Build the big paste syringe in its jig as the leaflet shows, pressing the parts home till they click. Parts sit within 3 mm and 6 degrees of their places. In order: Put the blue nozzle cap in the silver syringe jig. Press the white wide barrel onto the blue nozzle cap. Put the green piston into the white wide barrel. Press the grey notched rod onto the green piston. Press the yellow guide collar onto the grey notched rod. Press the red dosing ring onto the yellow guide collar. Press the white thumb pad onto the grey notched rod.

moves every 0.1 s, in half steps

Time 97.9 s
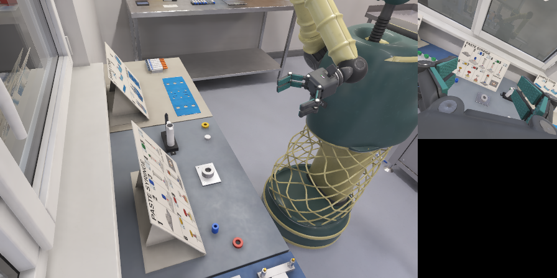C541 R569605421410529466461487591112e574520528

R500500500500500500494
R491512491501498497500
R479530477500496496486
R464550463502494495500
R455566454503492492490
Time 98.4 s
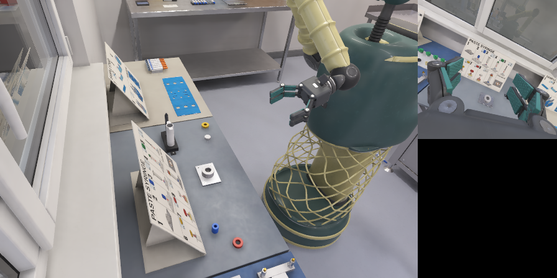C541 R563614415413533464458488590095e569524524

R453572449502490490500
R451576449502488490491
R451578449502488490500
R451578449502490490491
R453578449502490490500
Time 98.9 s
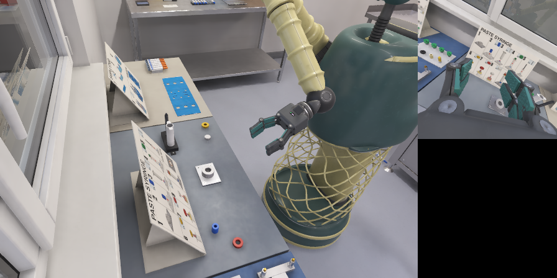C541 R549635401420541457449490586070e556539516

R451578449502488490491e459556477
R452576451502488490500
R452576451502490490491
R452578451503490488500
R454578450501488488497
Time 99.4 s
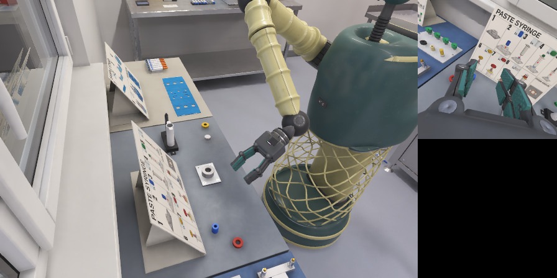C541 R536656387429551451441493580049e545556509

R452578451502488490500
R454578450502488490500
R454576450502490490500e479562477
R452578451502490490500e480564476
R455576454502490490500e481566478
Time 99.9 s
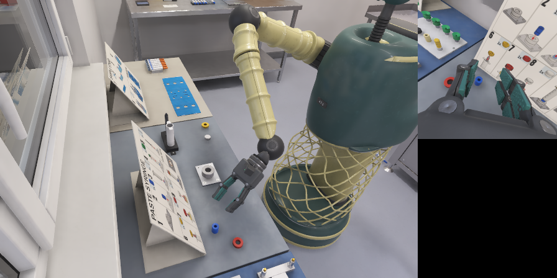C541 R523678373438558447433497574048e538574502

R456574456502490490500e484564479
R466562463500490491500e488552483
R476544476499492494500e491540489
R485526487e493526494
Re497512497
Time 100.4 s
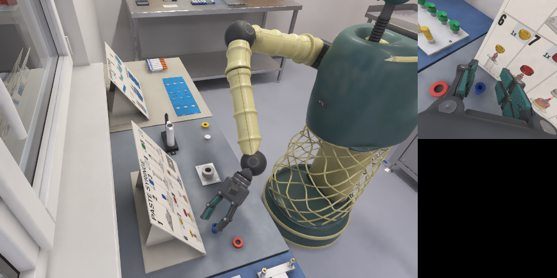C541 R515691366445562444428500570048e536587497

hold
hold
hold
hold
R508516499
R513530499502500499460
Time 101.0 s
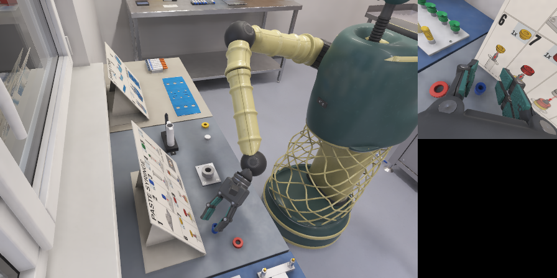C541 R516692366445562444428500570048e535588497

R510524498502500499460
R504508498500500500460
R501500502498500501475
R500498504
R497484519
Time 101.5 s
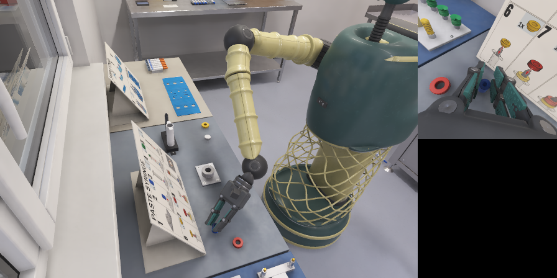C541 R517695366445562444428500570022e535590496

R495470537
R492466565500506500500
R489470588502512499500
R487476598502516499500e488460562
R488480600500520500500
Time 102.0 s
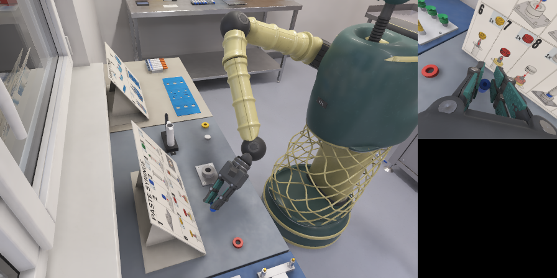C541 R515687385441562448434500575022e531581511

R488484600500524500500
R486486601502524499500
R487488602502522499500
R487490602502522499500e495474557
R487492598503518501500e497476556
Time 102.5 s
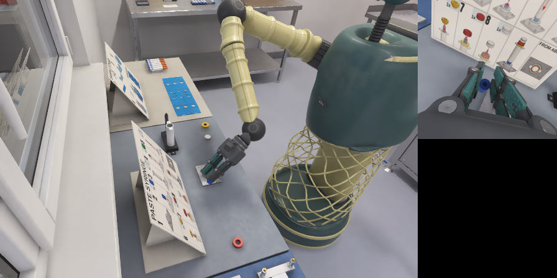C541 R512683413432562461450501587022e528574529

R488496591503512501500e495484562
R490504570e494492551
R493508547500504500500
R496508521500502500500
hold
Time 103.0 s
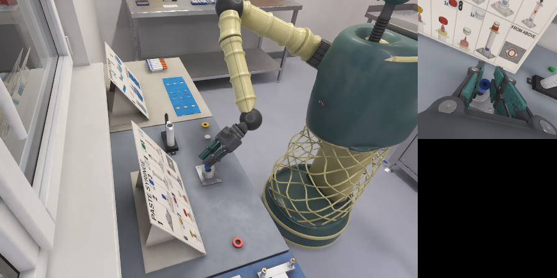C541 R510684429430562465455500589022e527573541

hold
R502500499
R502502499
R504512498
R505522498
R505524498
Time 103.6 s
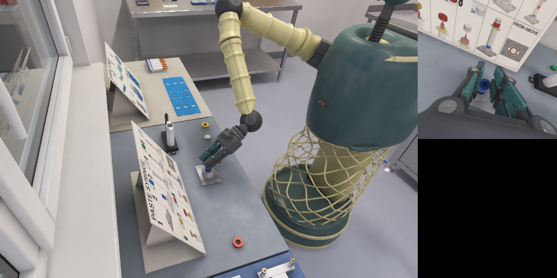C541 R510687429430562465455500589022e526574540

R502520499
R501520502
R500522500
R500510500
R500502500
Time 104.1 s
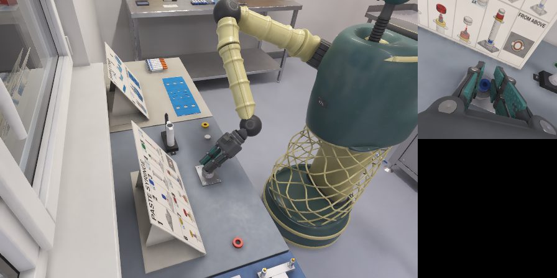C541 R511691429430562465455500589022e525578538

hold
hold
R500500500
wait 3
R500500500500500500517
hold
hold
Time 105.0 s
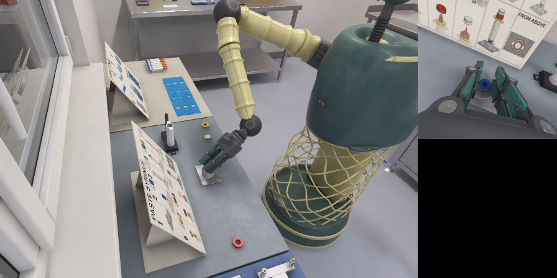C541 R511691429430562465455500589036e525578538

hold
R499494507500500500517
R497482523
R489472544
R472468565502504499500
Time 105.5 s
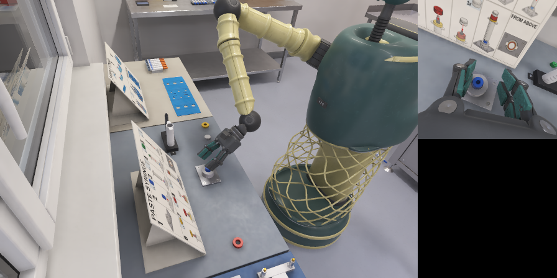C541 R509688435430562465455500589056e525575545

R457472576501506497500
R448474580501508497500
R444480582501508497500e511478583
R444484580501510497500
R440488577501510497500
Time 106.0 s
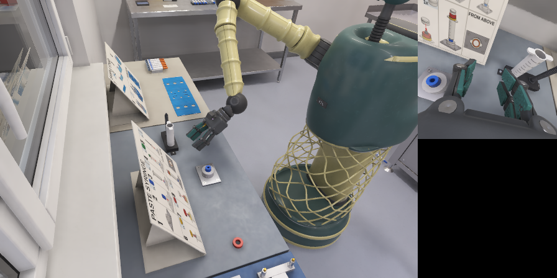C541 R496682457429564471462500592056e528570568

R434494573501510497500
R429502567501508497500
R427512552502506499500
R430522535502506499500
R449524514
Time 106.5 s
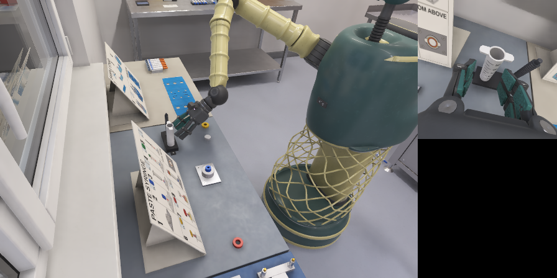C541 R476684473428566476468500595056e529572582

R470520502
R488510499
hold
hold
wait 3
R501498497
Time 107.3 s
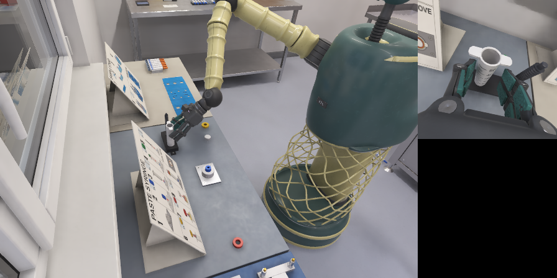C541 R472686473428566476469500595056e528574581

hold
hold
hold
R493510490
R487522482
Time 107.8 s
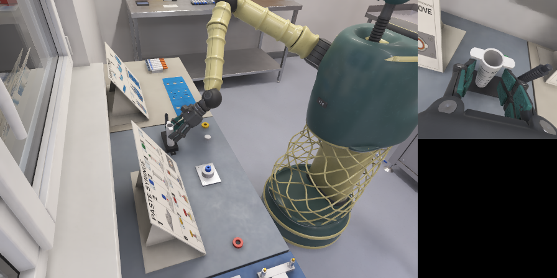C541 R471688471428566476469500595056e527575580

R481526482
R480520489
R487510495
hold
R502500499
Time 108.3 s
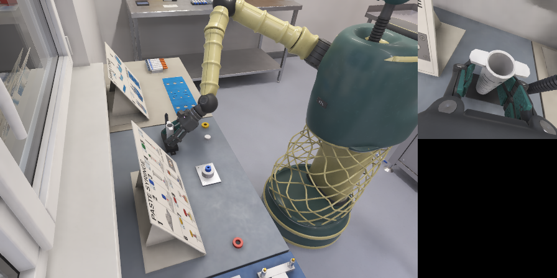C541 R468691469428566476469500595056e525579576

R503500501500498500460
R500500500500500500460
R500500500500500500460
R502500499500500500462
R502494499
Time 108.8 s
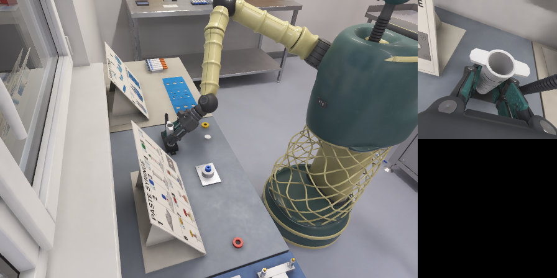C541 R468691469428566476469500595031e525579576

R502472499e510476498
R506448495
R523440479
R543446459
R561462440
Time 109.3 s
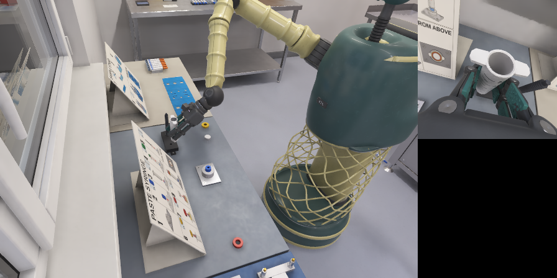C541 R475679463428566476468500595031e529570574

R574474430
R579484426
R579492426500502500500
R577498426
R577502428e507490413
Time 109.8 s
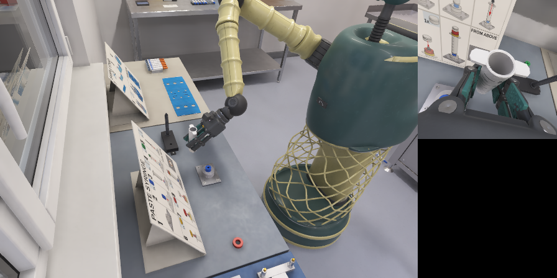C541 R496676443428566477470500595031e529565555

R576506429
R571510433
R554516450
R534516467
R515508485
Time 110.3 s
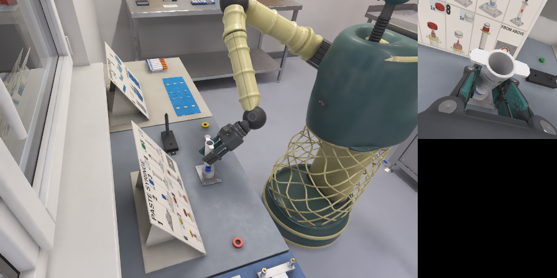C541 R510679429428565477470500595031e531566535

hold
hold
hold
hold
R500512500
R500522500
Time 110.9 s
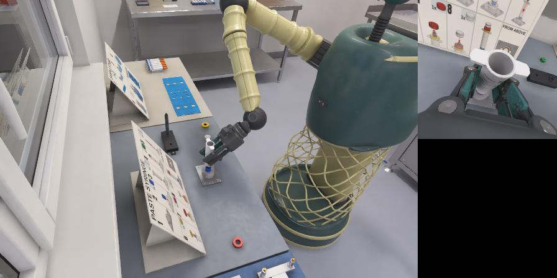C541 R511680429428566477469500595031e530567534

R500526500
R500524500
R499528498
R497528499502500499500
R497524499
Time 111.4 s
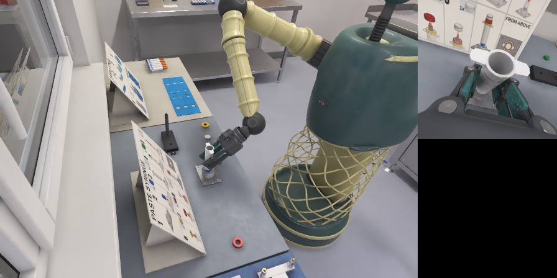C541 R510685429428565477469500595031e529571532

hold
R500510500
R500502500
R500500500
hold
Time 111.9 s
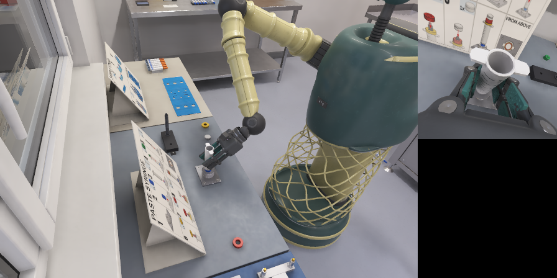C541 R510685429428565477469500595031e529571532

hold
R502502499499500498517
hold
R500500500
hold
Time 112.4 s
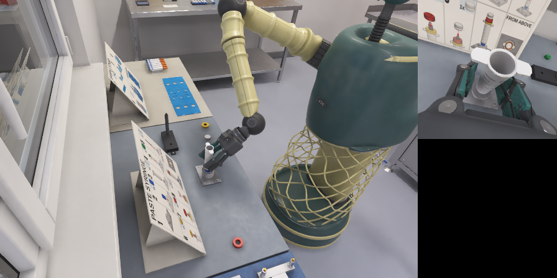C541 R510685429428566477469500595048e529571533

R513492505500500500506
R535484511
R552468518
R559450524
R544430531500502500500e527440527
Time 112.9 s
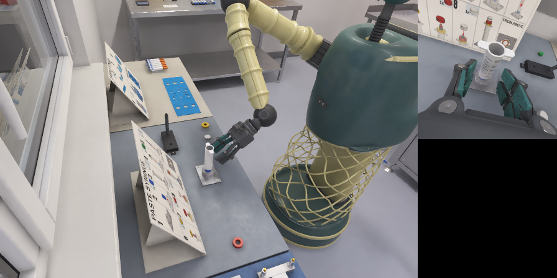C541 R522677434428566477469500595054e532565535

R517412534500506500500e532432543
R487406534502510499500
R461410535503512501500
R439418534501516502500
R425428533500518500500
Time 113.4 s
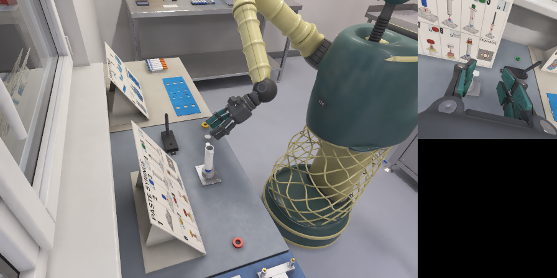C541 R513653443426565485480500598054e539550550

R415444536500520500500
R409460536501522502500
R403474537501522502500
R401490538499524503500
R401506538499524503500
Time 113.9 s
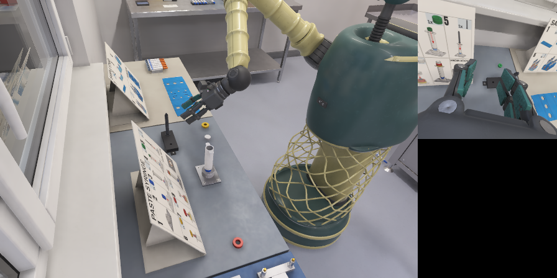C541 R487645454424565501501500600054e539549559

R403520537501524502500
R407534537502524504500
R411544535502522504500
R415556536499522503500
R421564535499522503500
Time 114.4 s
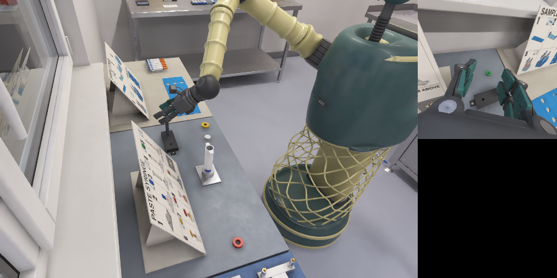C541 R462657464425564518523500597054e533559556

R427572533501520502500
R432578530501518502500
R439584530501516502500
R443586530499514503500
R449588527499510503500
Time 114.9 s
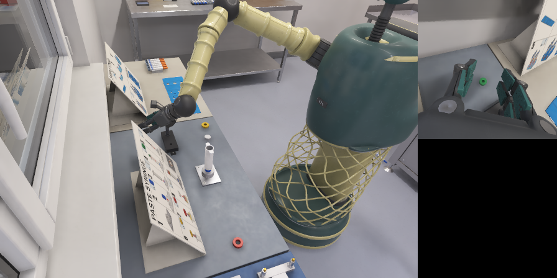C541 R444679473429563530539500592054e525575550

R454590525
R464578518
R477558512501500502500
R489536505
R497516499
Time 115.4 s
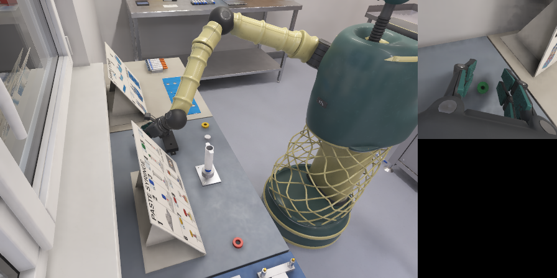C541 R436695477429563532540499592054e521588547

hold
hold
hold
R504512498
R504520500500500500460
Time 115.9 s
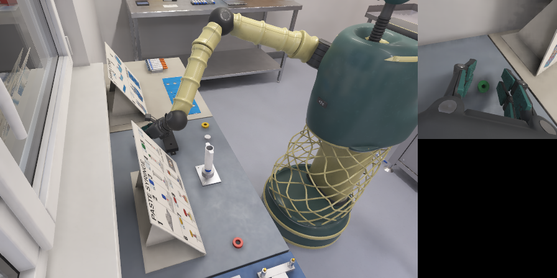C541 R437697477429563531540500592054e520589547

R502516499500500500460
R500504500500500500460
R502498499500500500471
R504494498
R516476491
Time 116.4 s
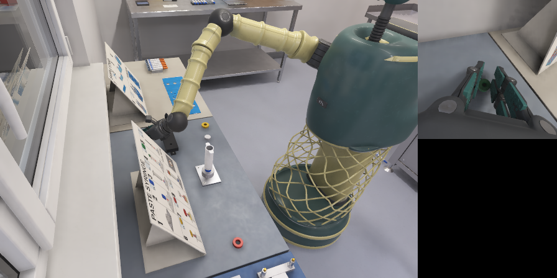C541 R438698477429563531540500592024e520590547

R534454478500498500500
R554438465500492500500
R568434456500486500500
R577436451500480500500
R580440449499474498500
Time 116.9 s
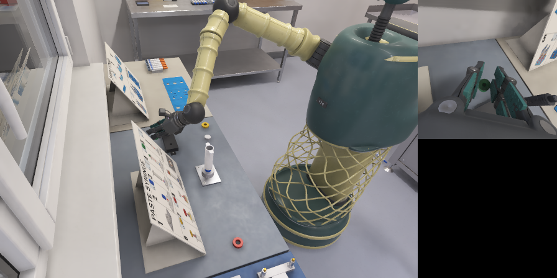C541 R455681466425562521527500596024e524577548

R583444445499470498500
R581448446500468500500
R585450445502464499500
R587454444502464499500
R587456444500466500500
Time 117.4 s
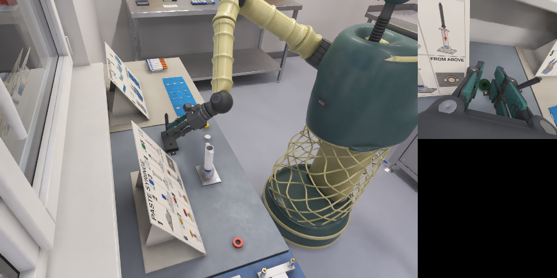C541 R478667451422562497496500600024e531563551

R588460441499466498500
R589464440499468498500
R589468440500472500500
R590472442500480500500e521470469
R587478444500486500500e522474457
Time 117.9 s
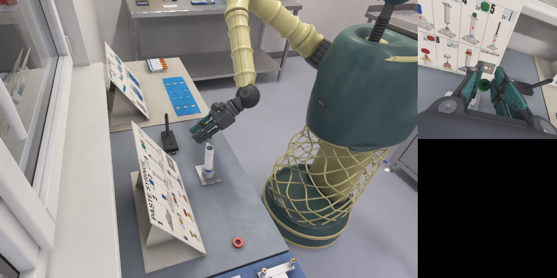C541 R502657435425562478472500596024e536554548

R570492456
R545502469
R520504487
hold
hold
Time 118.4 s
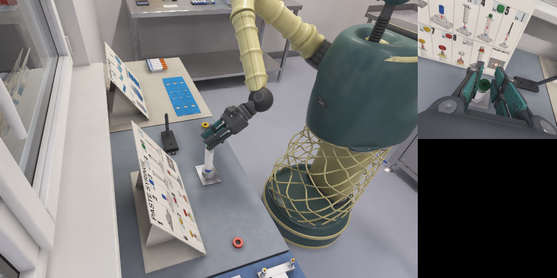C541 R511657429426563477470500595024e538553541

hold
R499512498
R499522498
R499518498
R500506500
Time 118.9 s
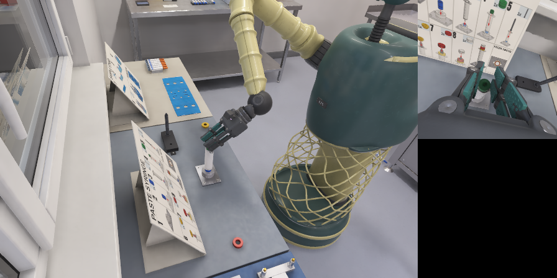C541 R511661429426563477470500595024e537554539

hold
hold
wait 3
R498500501
hold
hold
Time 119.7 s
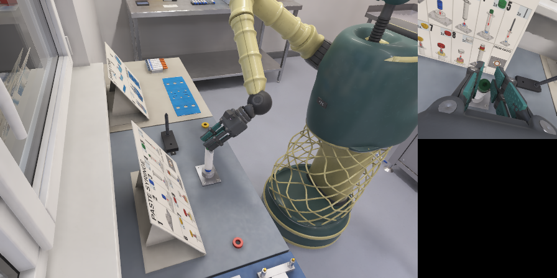C541 R510661429426563477470500595024e537555540

hold
R502500499500500500517
hold
hold
hold
R498492510500500500506
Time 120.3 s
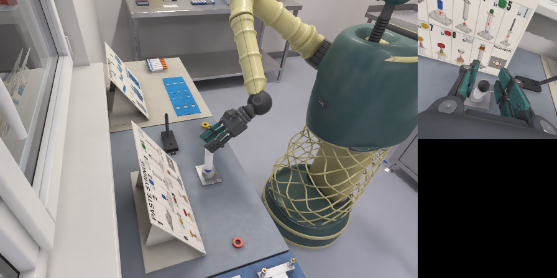C541 R511661429426563477470500595042e537555540

R492480526
R479474547
R462478567
R447484578501498497500
R443492583
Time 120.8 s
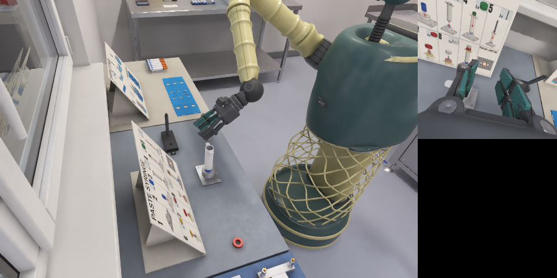C541 R503656443426563476469500595048e537552557

R438498582
R439504580499498498500
R438510578501498497500e502514587
R437514580501498497500e505514579
R438518578
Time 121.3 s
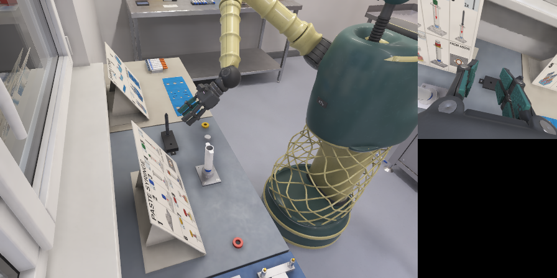C541 R485657466428565475467500595048e538556582

R438522576502498499500
R439528573
R441530568
R449530553499500498500
R461526535
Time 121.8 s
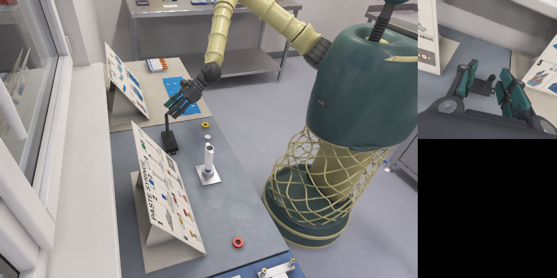C541 R469665485429566474466500594048e538564599

R477516517
R492506506
hold
hold
hold
hold
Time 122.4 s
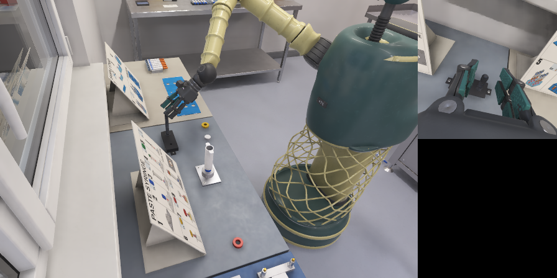C541 R466667488429566474466500594048e538566600

hold
R501498497
R501498497
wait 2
R493508494
R485516491501500502500
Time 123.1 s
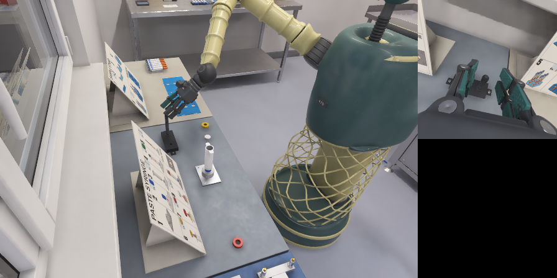C541 R466668487429566474466501594048e537566600

R483518490
R486514493
hold
R500500500
R500498500500500500460
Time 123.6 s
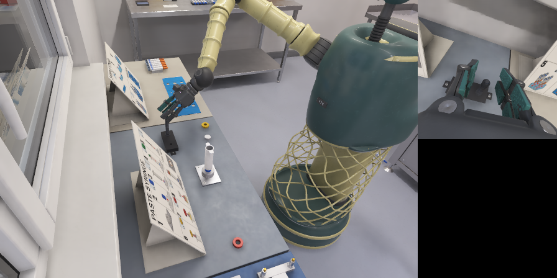C541 R463671486429566475466500594048e535568597

R500500500500500500460
R500500500500500500460
R500500500500500500473
hold
hold
R501496497
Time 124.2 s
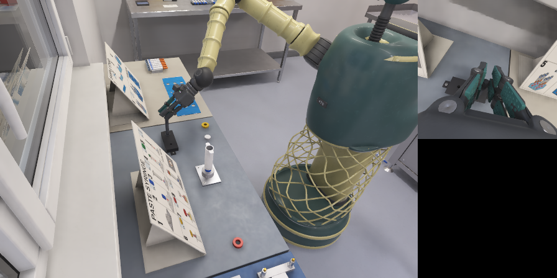C541 R462671486429566475466500594014e535568597

R502474495
R505450487
R515436465
R527434442
R535438425
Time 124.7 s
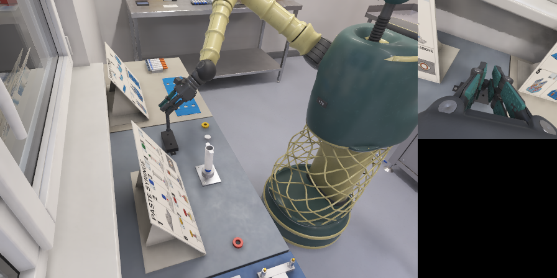C541 R465658478429566474466500594014e538560593

R540446423500502500500
R546452422
R551456423500502500500
R555460423
R559462426
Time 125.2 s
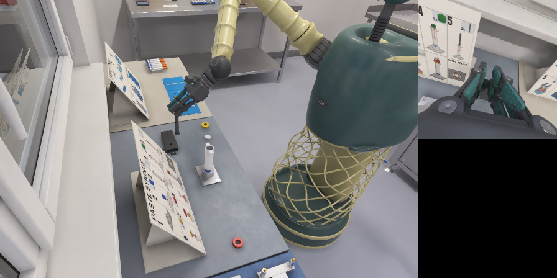C541 R478645457429566476468500595014e540549575

R564464428500502500500
R568466430e523464433
R571468433
R574468436
R573474443500502500500
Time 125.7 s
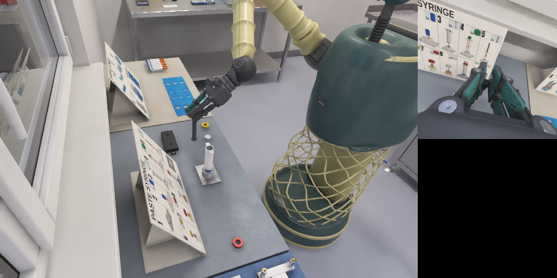C541 R497636438428566477469500595014e546540557

R571480449
R558490459
R540498476
R519502489
hold
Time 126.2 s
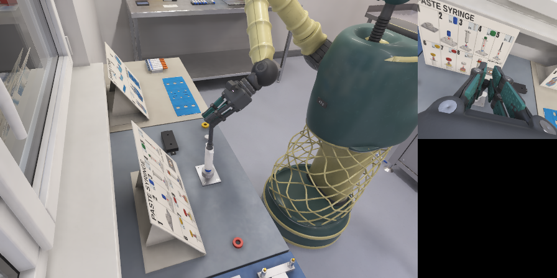C541 R511634429428565477470500595014e550536547

hold
hold
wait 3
R499500503
hold
hold
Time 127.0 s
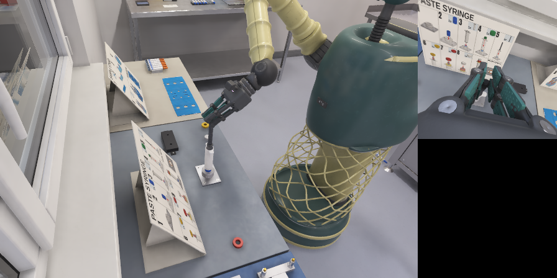C541 R510634429428566477470500595014e550536547

hold
R501512497
R502526499
R500538500
R500546500
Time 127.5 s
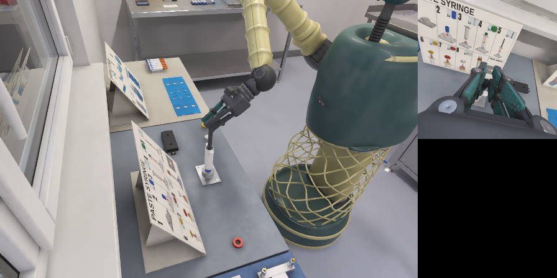C541 R510640429428566477470500595014e548538546

R502562499
R502574499
R500572500
R500558500
R500540500
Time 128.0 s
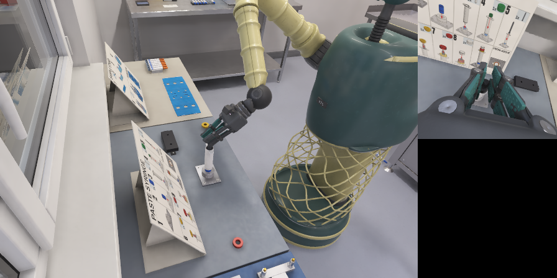C541 R510657429428566477470500595014e542547539

R500528500
R500522500
R498520501
R497520499499500498500
hold
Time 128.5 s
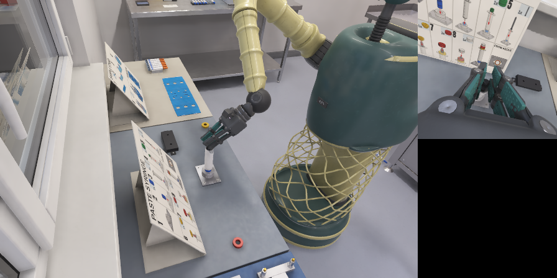C541 R510660429428565477470500595014e540550538

R500510500
R500502500
R500500500
hold
hold
hold
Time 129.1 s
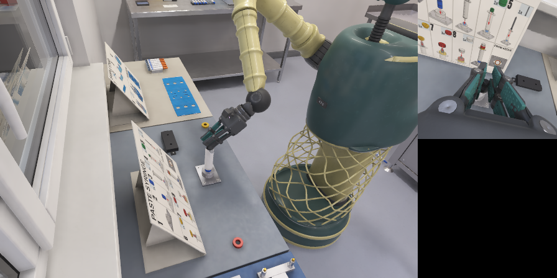C541 R510660429428565477470501595014e541549538

R500502500500500500517
hold
hold
hold
R510488507500500500531
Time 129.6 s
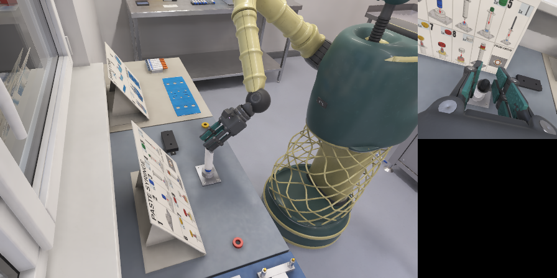C541 R510660429428565477470501595031e540550538

R522470519
R528466544
R525480576e514472566
R514504595501500497500
R502526602
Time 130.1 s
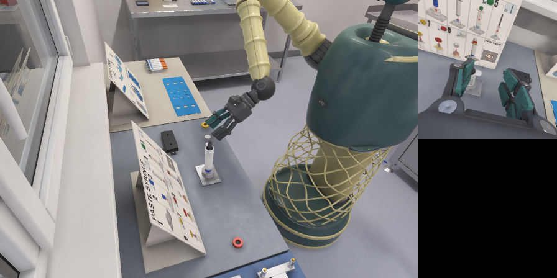C541 R516655445428566477469501595062e543544553

R495540603501500497500
R492548600
R489550599503500497500
R489552597
R487554593
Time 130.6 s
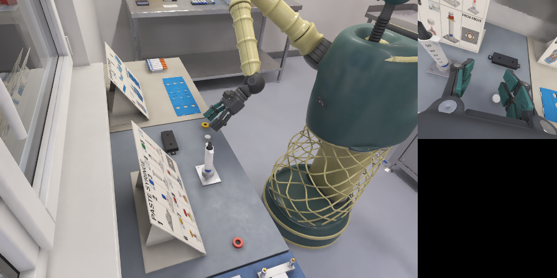C541 R514668472430568477469501595062e540552577

R484558592503500497500e492538580
R484560592e496540580
R484560592e498546584
R483560589502500499500
R483560584
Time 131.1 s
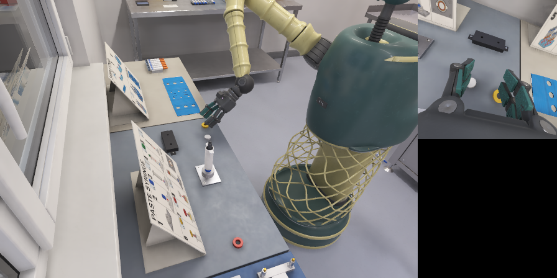C541 R509684498431569477468500595062e539564600

R485556570
R489544549
R493528527
hold
hold
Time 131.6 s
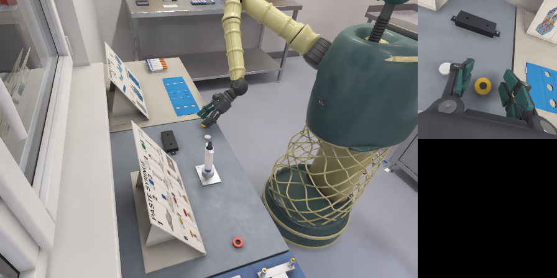C541 R507695510432569477468500595062e539574612

hold
hold
R500512500
R500522500499500498460
R499516498499500498460
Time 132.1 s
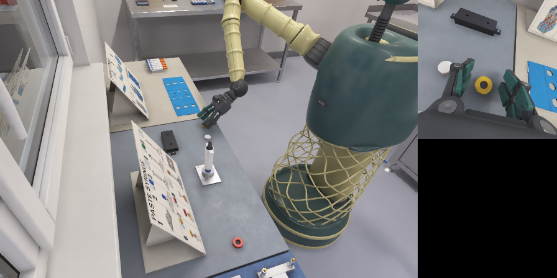C541 R507697510432570477468500595062e538575611

R499504498500500500460
R502500499501500502460
R500500500500500500490
R500500500500500500490
R501496497500500500490
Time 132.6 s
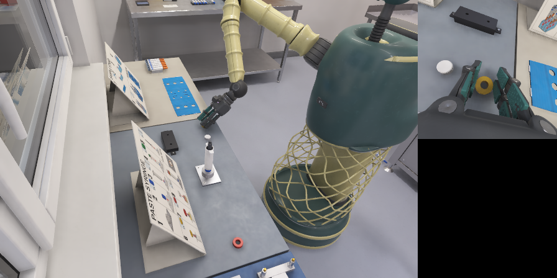C541 R507698510432570477469500595036e538576611

R501474482
R502450464
R505436443e505442447
R504430426e505432428
R503428418e506434421
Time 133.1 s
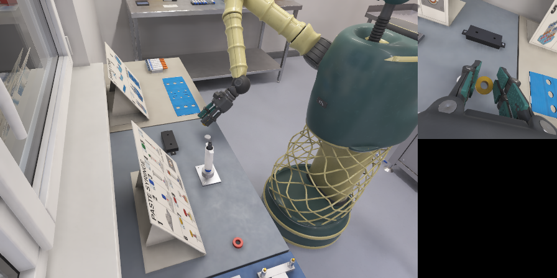C541 R507685498432570477469500595036e539564601

R505430412
R507434412
R504438411
R504440406
R504442406
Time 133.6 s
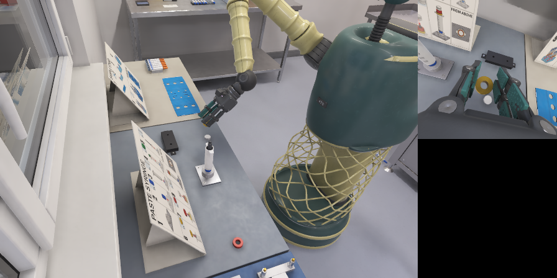C541 R508667473432570478469500595036e541549579

R506444405498500501500
R505448404
R504452402
R506456401500500500500
R506460401
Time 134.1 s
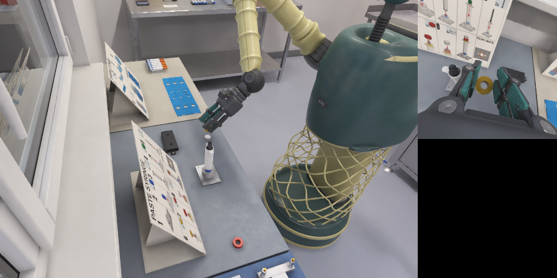C541 R509653446432570478469500595036e545541556

R504468406
R504482426
R502496451
R502500475e506500473
hold
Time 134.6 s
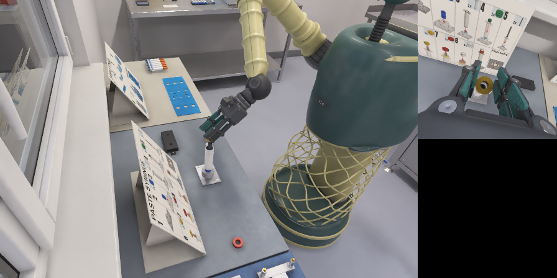C541 R510649429432570478470500595036e547541541

hold
hold
R498512501
R500524500
R500528500
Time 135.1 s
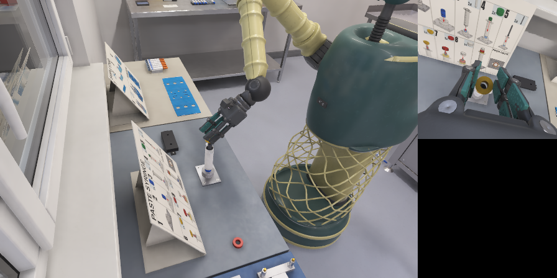C541 R510651429432570478469500595036e546542540

R500526500
R500528500
R500530500
R500528500
R500524500500502500500
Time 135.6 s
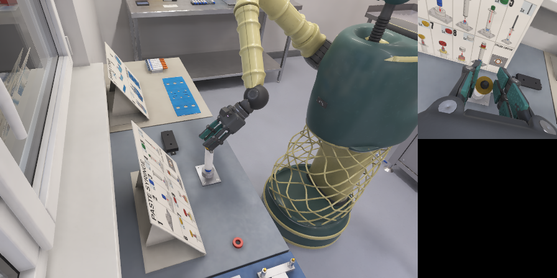C541 R510659429432570478469500595036e543546537

R500522500
R497522499
R496524500
hold
R500512500
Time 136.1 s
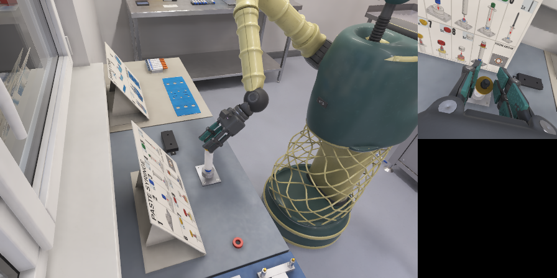C541 R510661429431569478470500595036e543547536

R503502501
R501500502
hold
hold
hold
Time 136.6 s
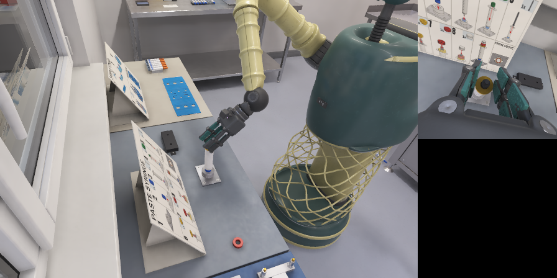C541 R510661429431569478470500595036e543547537

R500500500502500499517
hold
hold
hold
R514492496500500500506
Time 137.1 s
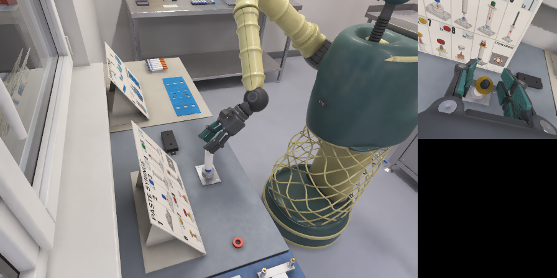C541 R510661429432570479470500595056e543547537

R537478490
R563476474500496500500
R578488450498490501500
R573506428499486503500
R562522413499480503500
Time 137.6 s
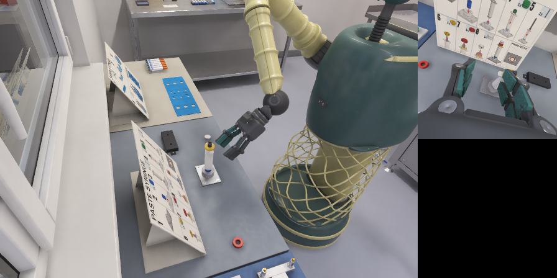C541 R527659416433569472462500593059e547544527

R549534408497476503500e504528426
R538542404497474503500e501536428
R529548404497472503500e492548433
R522552403495468504500e487556440
R512554405495468504500e486560445
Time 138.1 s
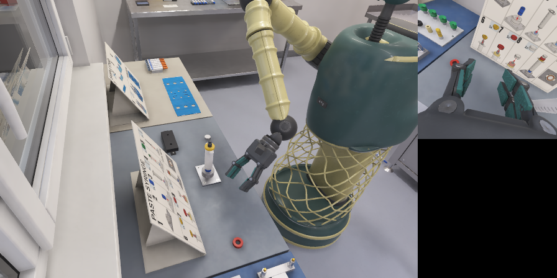C541 R536671389440566454439500580059e547555507

R509556408495470504500e487564447
R506558405495472504500
R501560408497476503500
R496562412497480503500
R493562416496484502500
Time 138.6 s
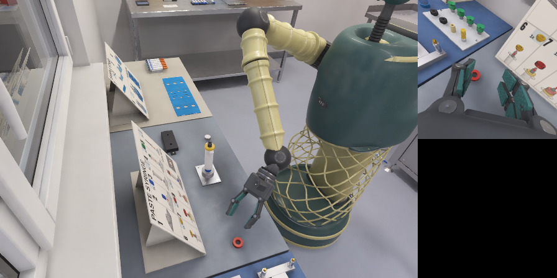C541 R537688364450563441424500565059e545574491

R492556429498490501500
R491542449e508546459
R494526472e506528475
R498510490
hold
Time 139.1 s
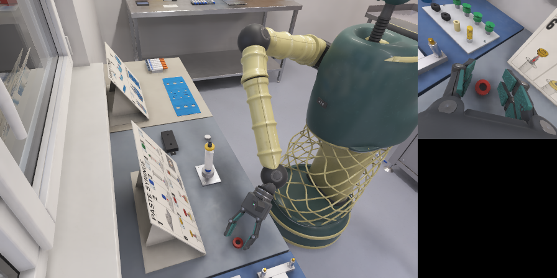C541 R535696354451562439422500562059e546585482

hold
R498500501
hold
hold
R498500501
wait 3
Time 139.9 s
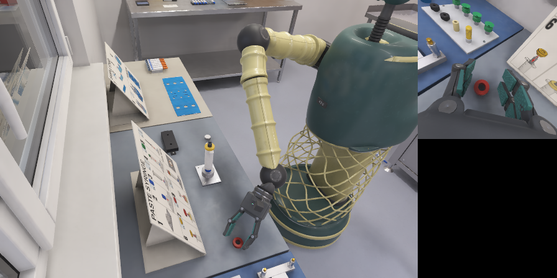C541 R535696354451562439422500562059e546585482

R504512500
R507522501500500500460
R504518500500500500460
R500506500500500500460
R500500500500500500460
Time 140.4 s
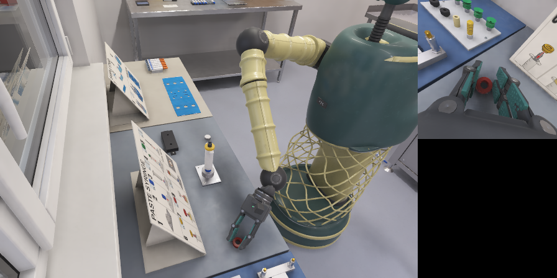C541 R536699354451562439422500562032e545587482

R500500500500500500490
R500500500500500500490
R499496503500500500490
R496476515
R490452531500502500500
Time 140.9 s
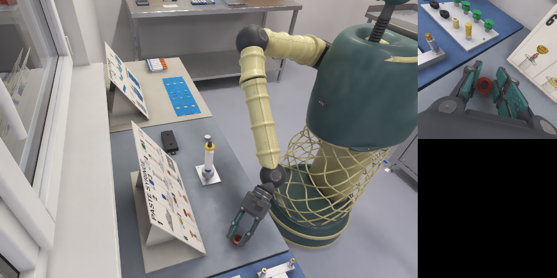C541 R535696357451562439422500562032e545586483

R483434551500506500500e494436546
R479428566500510500500e496428554
R476430574500518500500e498430555
R471432578500524500500e502432554
R472434580502526499500e508434551
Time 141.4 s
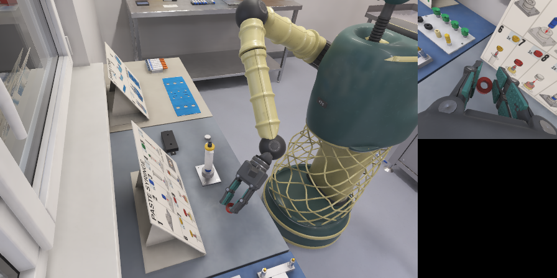C541 R528677376442562446432500573032e544568498

R471438583502528499500e509438551
R470440586500530500500e511442550
R468442586500532500500
R469446588502530499500
R468448591502530499500
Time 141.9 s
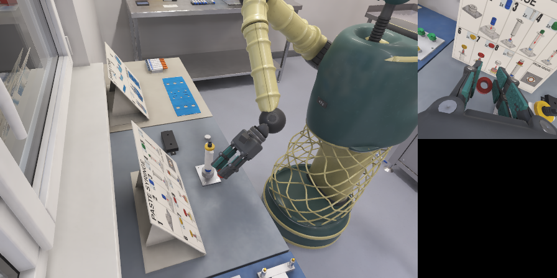C541 R520661400431562464454501589032e546552514

R467452593503528501500
R467456593503524501500e512456561
R468462591500518500500e509462568
R470468586500512500500
R476482570
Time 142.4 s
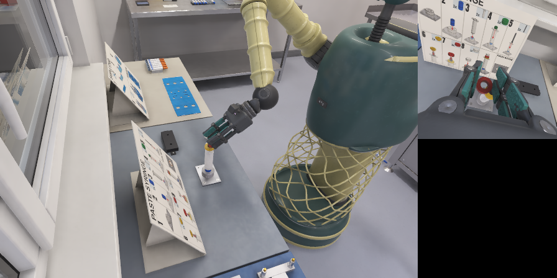C541 R512650425425562476469501595032e548542533

R484496547
R492502521
hold
R500500500
hold
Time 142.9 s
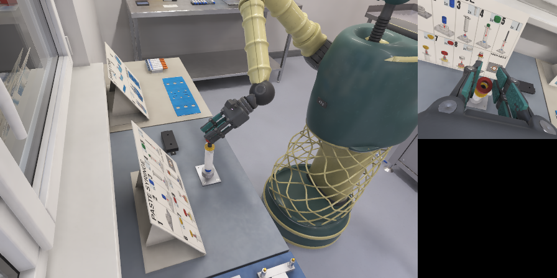C541 R511650429425562476470500595032e547541538

hold
hold
hold
R502498499
hold
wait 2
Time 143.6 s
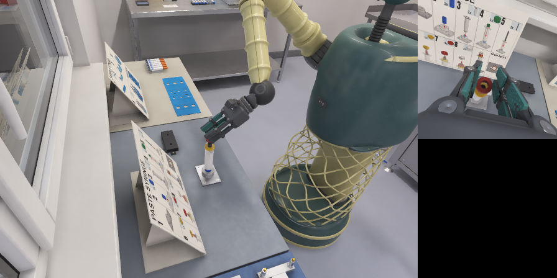C541 R511650429425562476470500595032e547541538

R500512500
R500522500
R500526500
R500524500
R500522500
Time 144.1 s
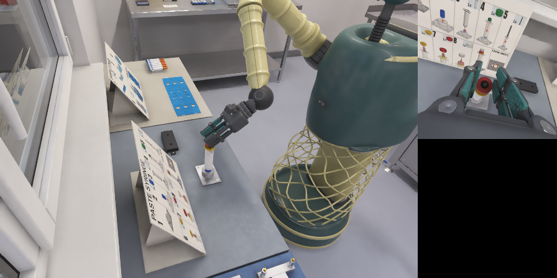C541 R511656429425562476470500595032e545544537

R500522500
R499522498
R499520498
R498520501
hold
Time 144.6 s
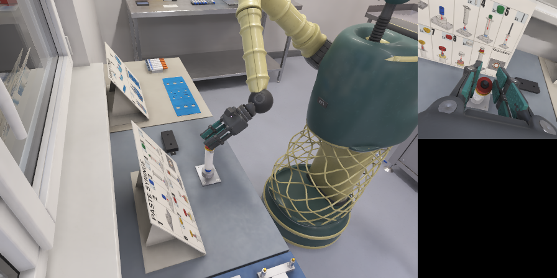C541 R510658429425561476470500595032e544546535

R498512501
R500504500
R500502500
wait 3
R500500500500500500500
hold
hold
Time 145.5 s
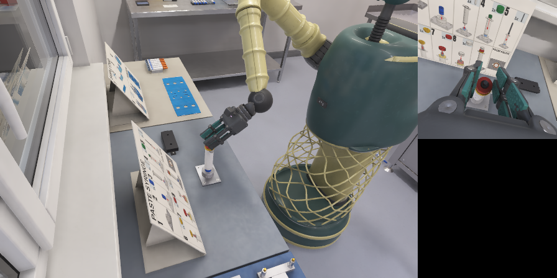C541 R510658429425561476470500595032e544546536

hold
R500500500500500500517
hold
hold
hold
R507496506502500499506
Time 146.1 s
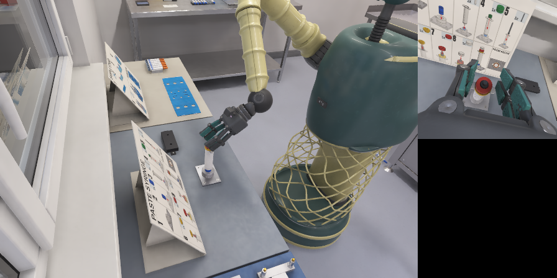C541 R510658429425562476470501595049e544546536

R521484522
R530480543
R532492571501498497500
R525514590
R516530596500496496500
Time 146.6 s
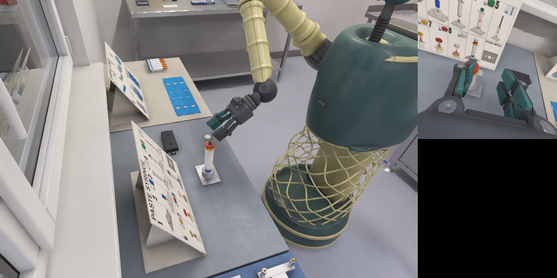C541 R517657444426563476469500595055e545542548

R510542592502496495500
R503550591504496494500
R496558585504494494500e482530572
R490564581502494495500e478538569
R484568577502496495500
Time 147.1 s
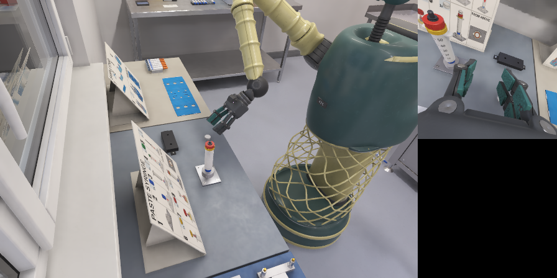C541 R518671469431567473464500593055e540549570

R479570571502496495500
R477576565503496497500
R472576556501498497500
R474568544501498497500
R480554529
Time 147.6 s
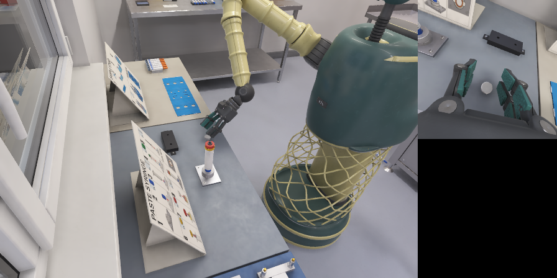C541 R511691485434569471460500592055e533565585

R487534515e490522502
R494514505e497508497
R500502500
hold
hold
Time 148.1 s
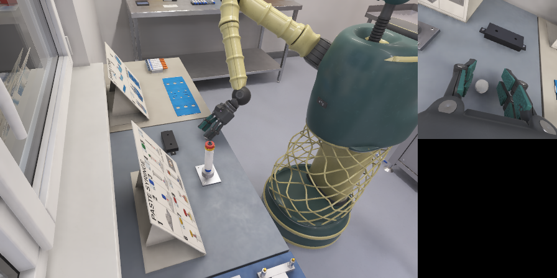C541 R509696488434570471460500592055e532569586

R503512497
R506522495500500500460
R505518496500500500460
R501504497500500500460
R500498500500500500460
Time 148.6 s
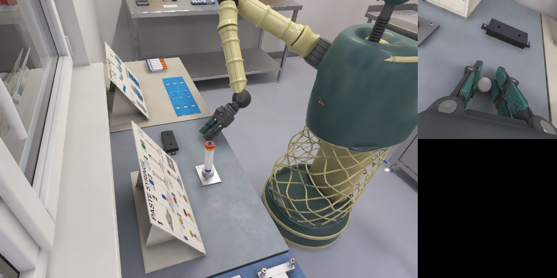C541 R510699487434570471460500592029e530571584

hold
hold
R501496497
R501476488
R502452475
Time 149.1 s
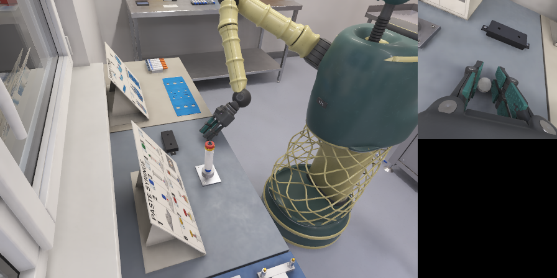C541 R510697486434570471460500592029e531570584

R501432458500502500500
R501424443500504500500
R500422432500504500500e530432439
R501424429500504500500
R502426427500504500500
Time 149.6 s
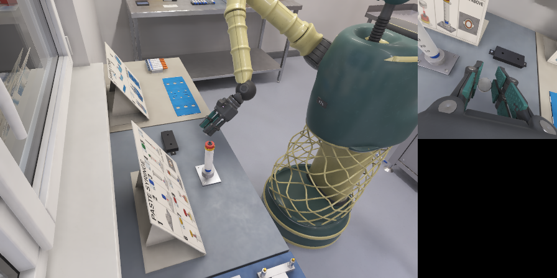C541 R510677470433570473463500593029e538553572

R502430425500506500500
R501434423500506500500
R501436419501504502500
R501440419501504502500
R500442417498504501500
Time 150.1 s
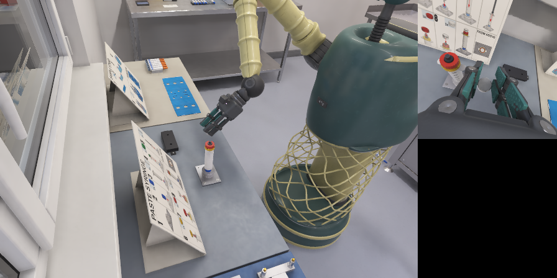C541 R510659449432570478468499595029e545541554

R499450415
R501460419498502501500
R502478436
R501492458
R500498480
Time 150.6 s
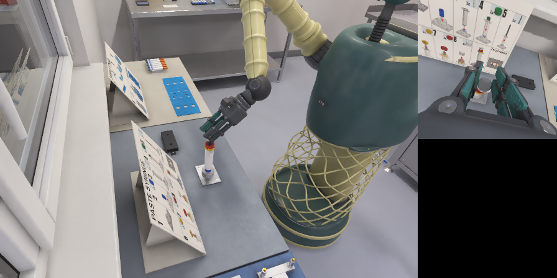C541 R510650430431569478470500595029e549539540

hold
R500500500500500500500
hold
R500502500
R500510500
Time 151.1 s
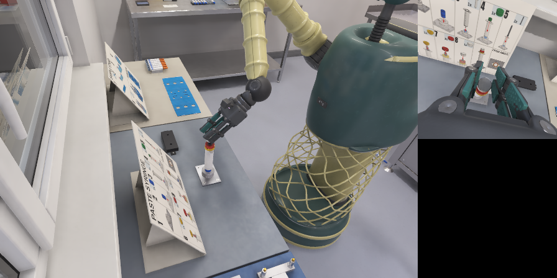C541 R510651429431569478470500595029e549539539

R501522502
R500526500
R499522498
R500512500
hold
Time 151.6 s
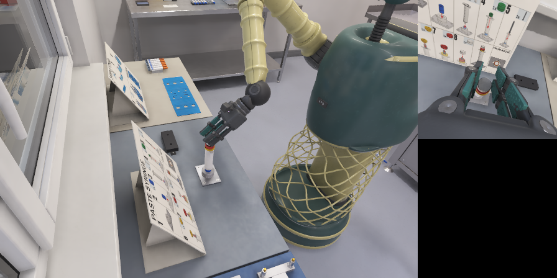C541 R510654429431569478470500595029e547541537

hold
hold
R499514498
hold
R497514499
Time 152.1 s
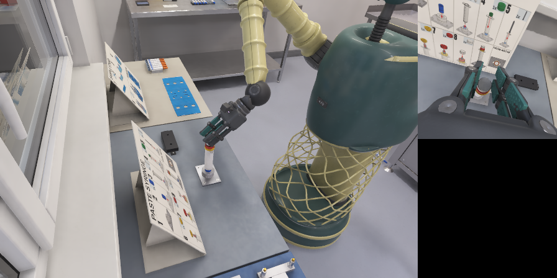C541 R510654429431569478470500595029e547541537

hold
hold
R500508500
R500502500502500499517
R500502500
hold
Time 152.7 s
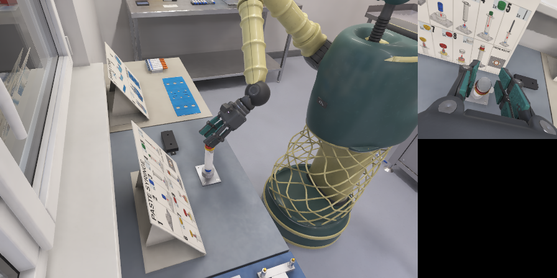C541 R510655429431569479470500595046e547541537

hold
R503494501500500500515e506492499
R514482502e513484505
R527466507500500500512e520476515
R541450513e528464523
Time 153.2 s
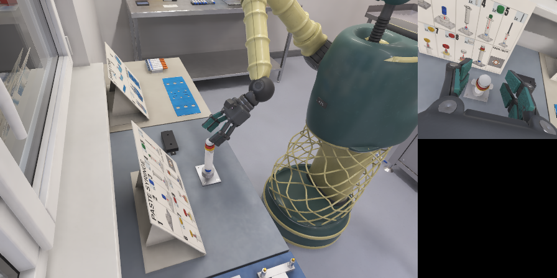C541 R514650430431569479470500595070e550538539

R549440516500500500507e535458528
R549440516e535460528
R545446513e534464527
R534458511499500498503e527472521
R523472507e517482514
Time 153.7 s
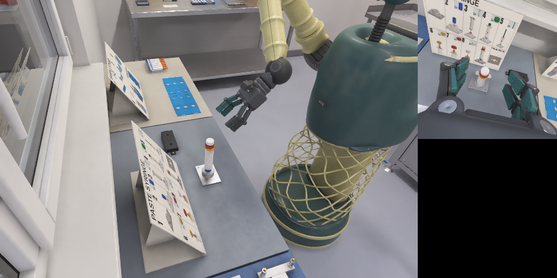C541 R525635434431569478470500595080e559528546

R510486502e509492505
Re502500499
hold
hold
R503500501
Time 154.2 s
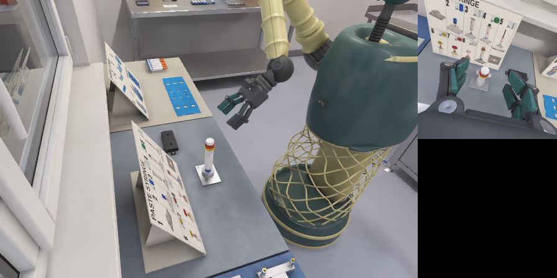C541 R526634434432570478470500595080e560527547

hold
R500500500
hold
hold
hold
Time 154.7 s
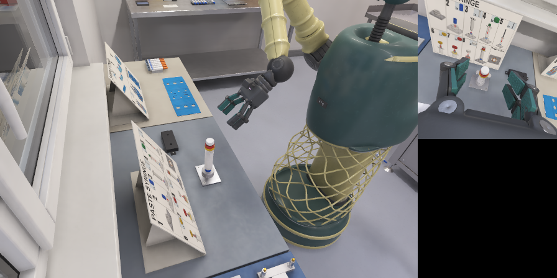C541 R526634434432570478470500595080e560527547

hold
hold
hold
hold
hold
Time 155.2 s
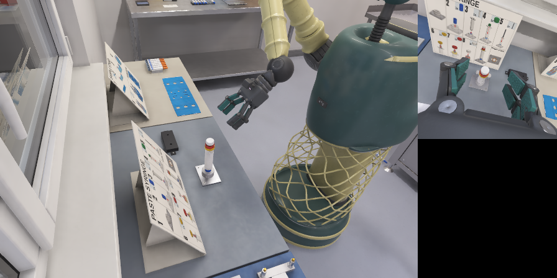C541 R526634434432570478470500595080e560527547

done
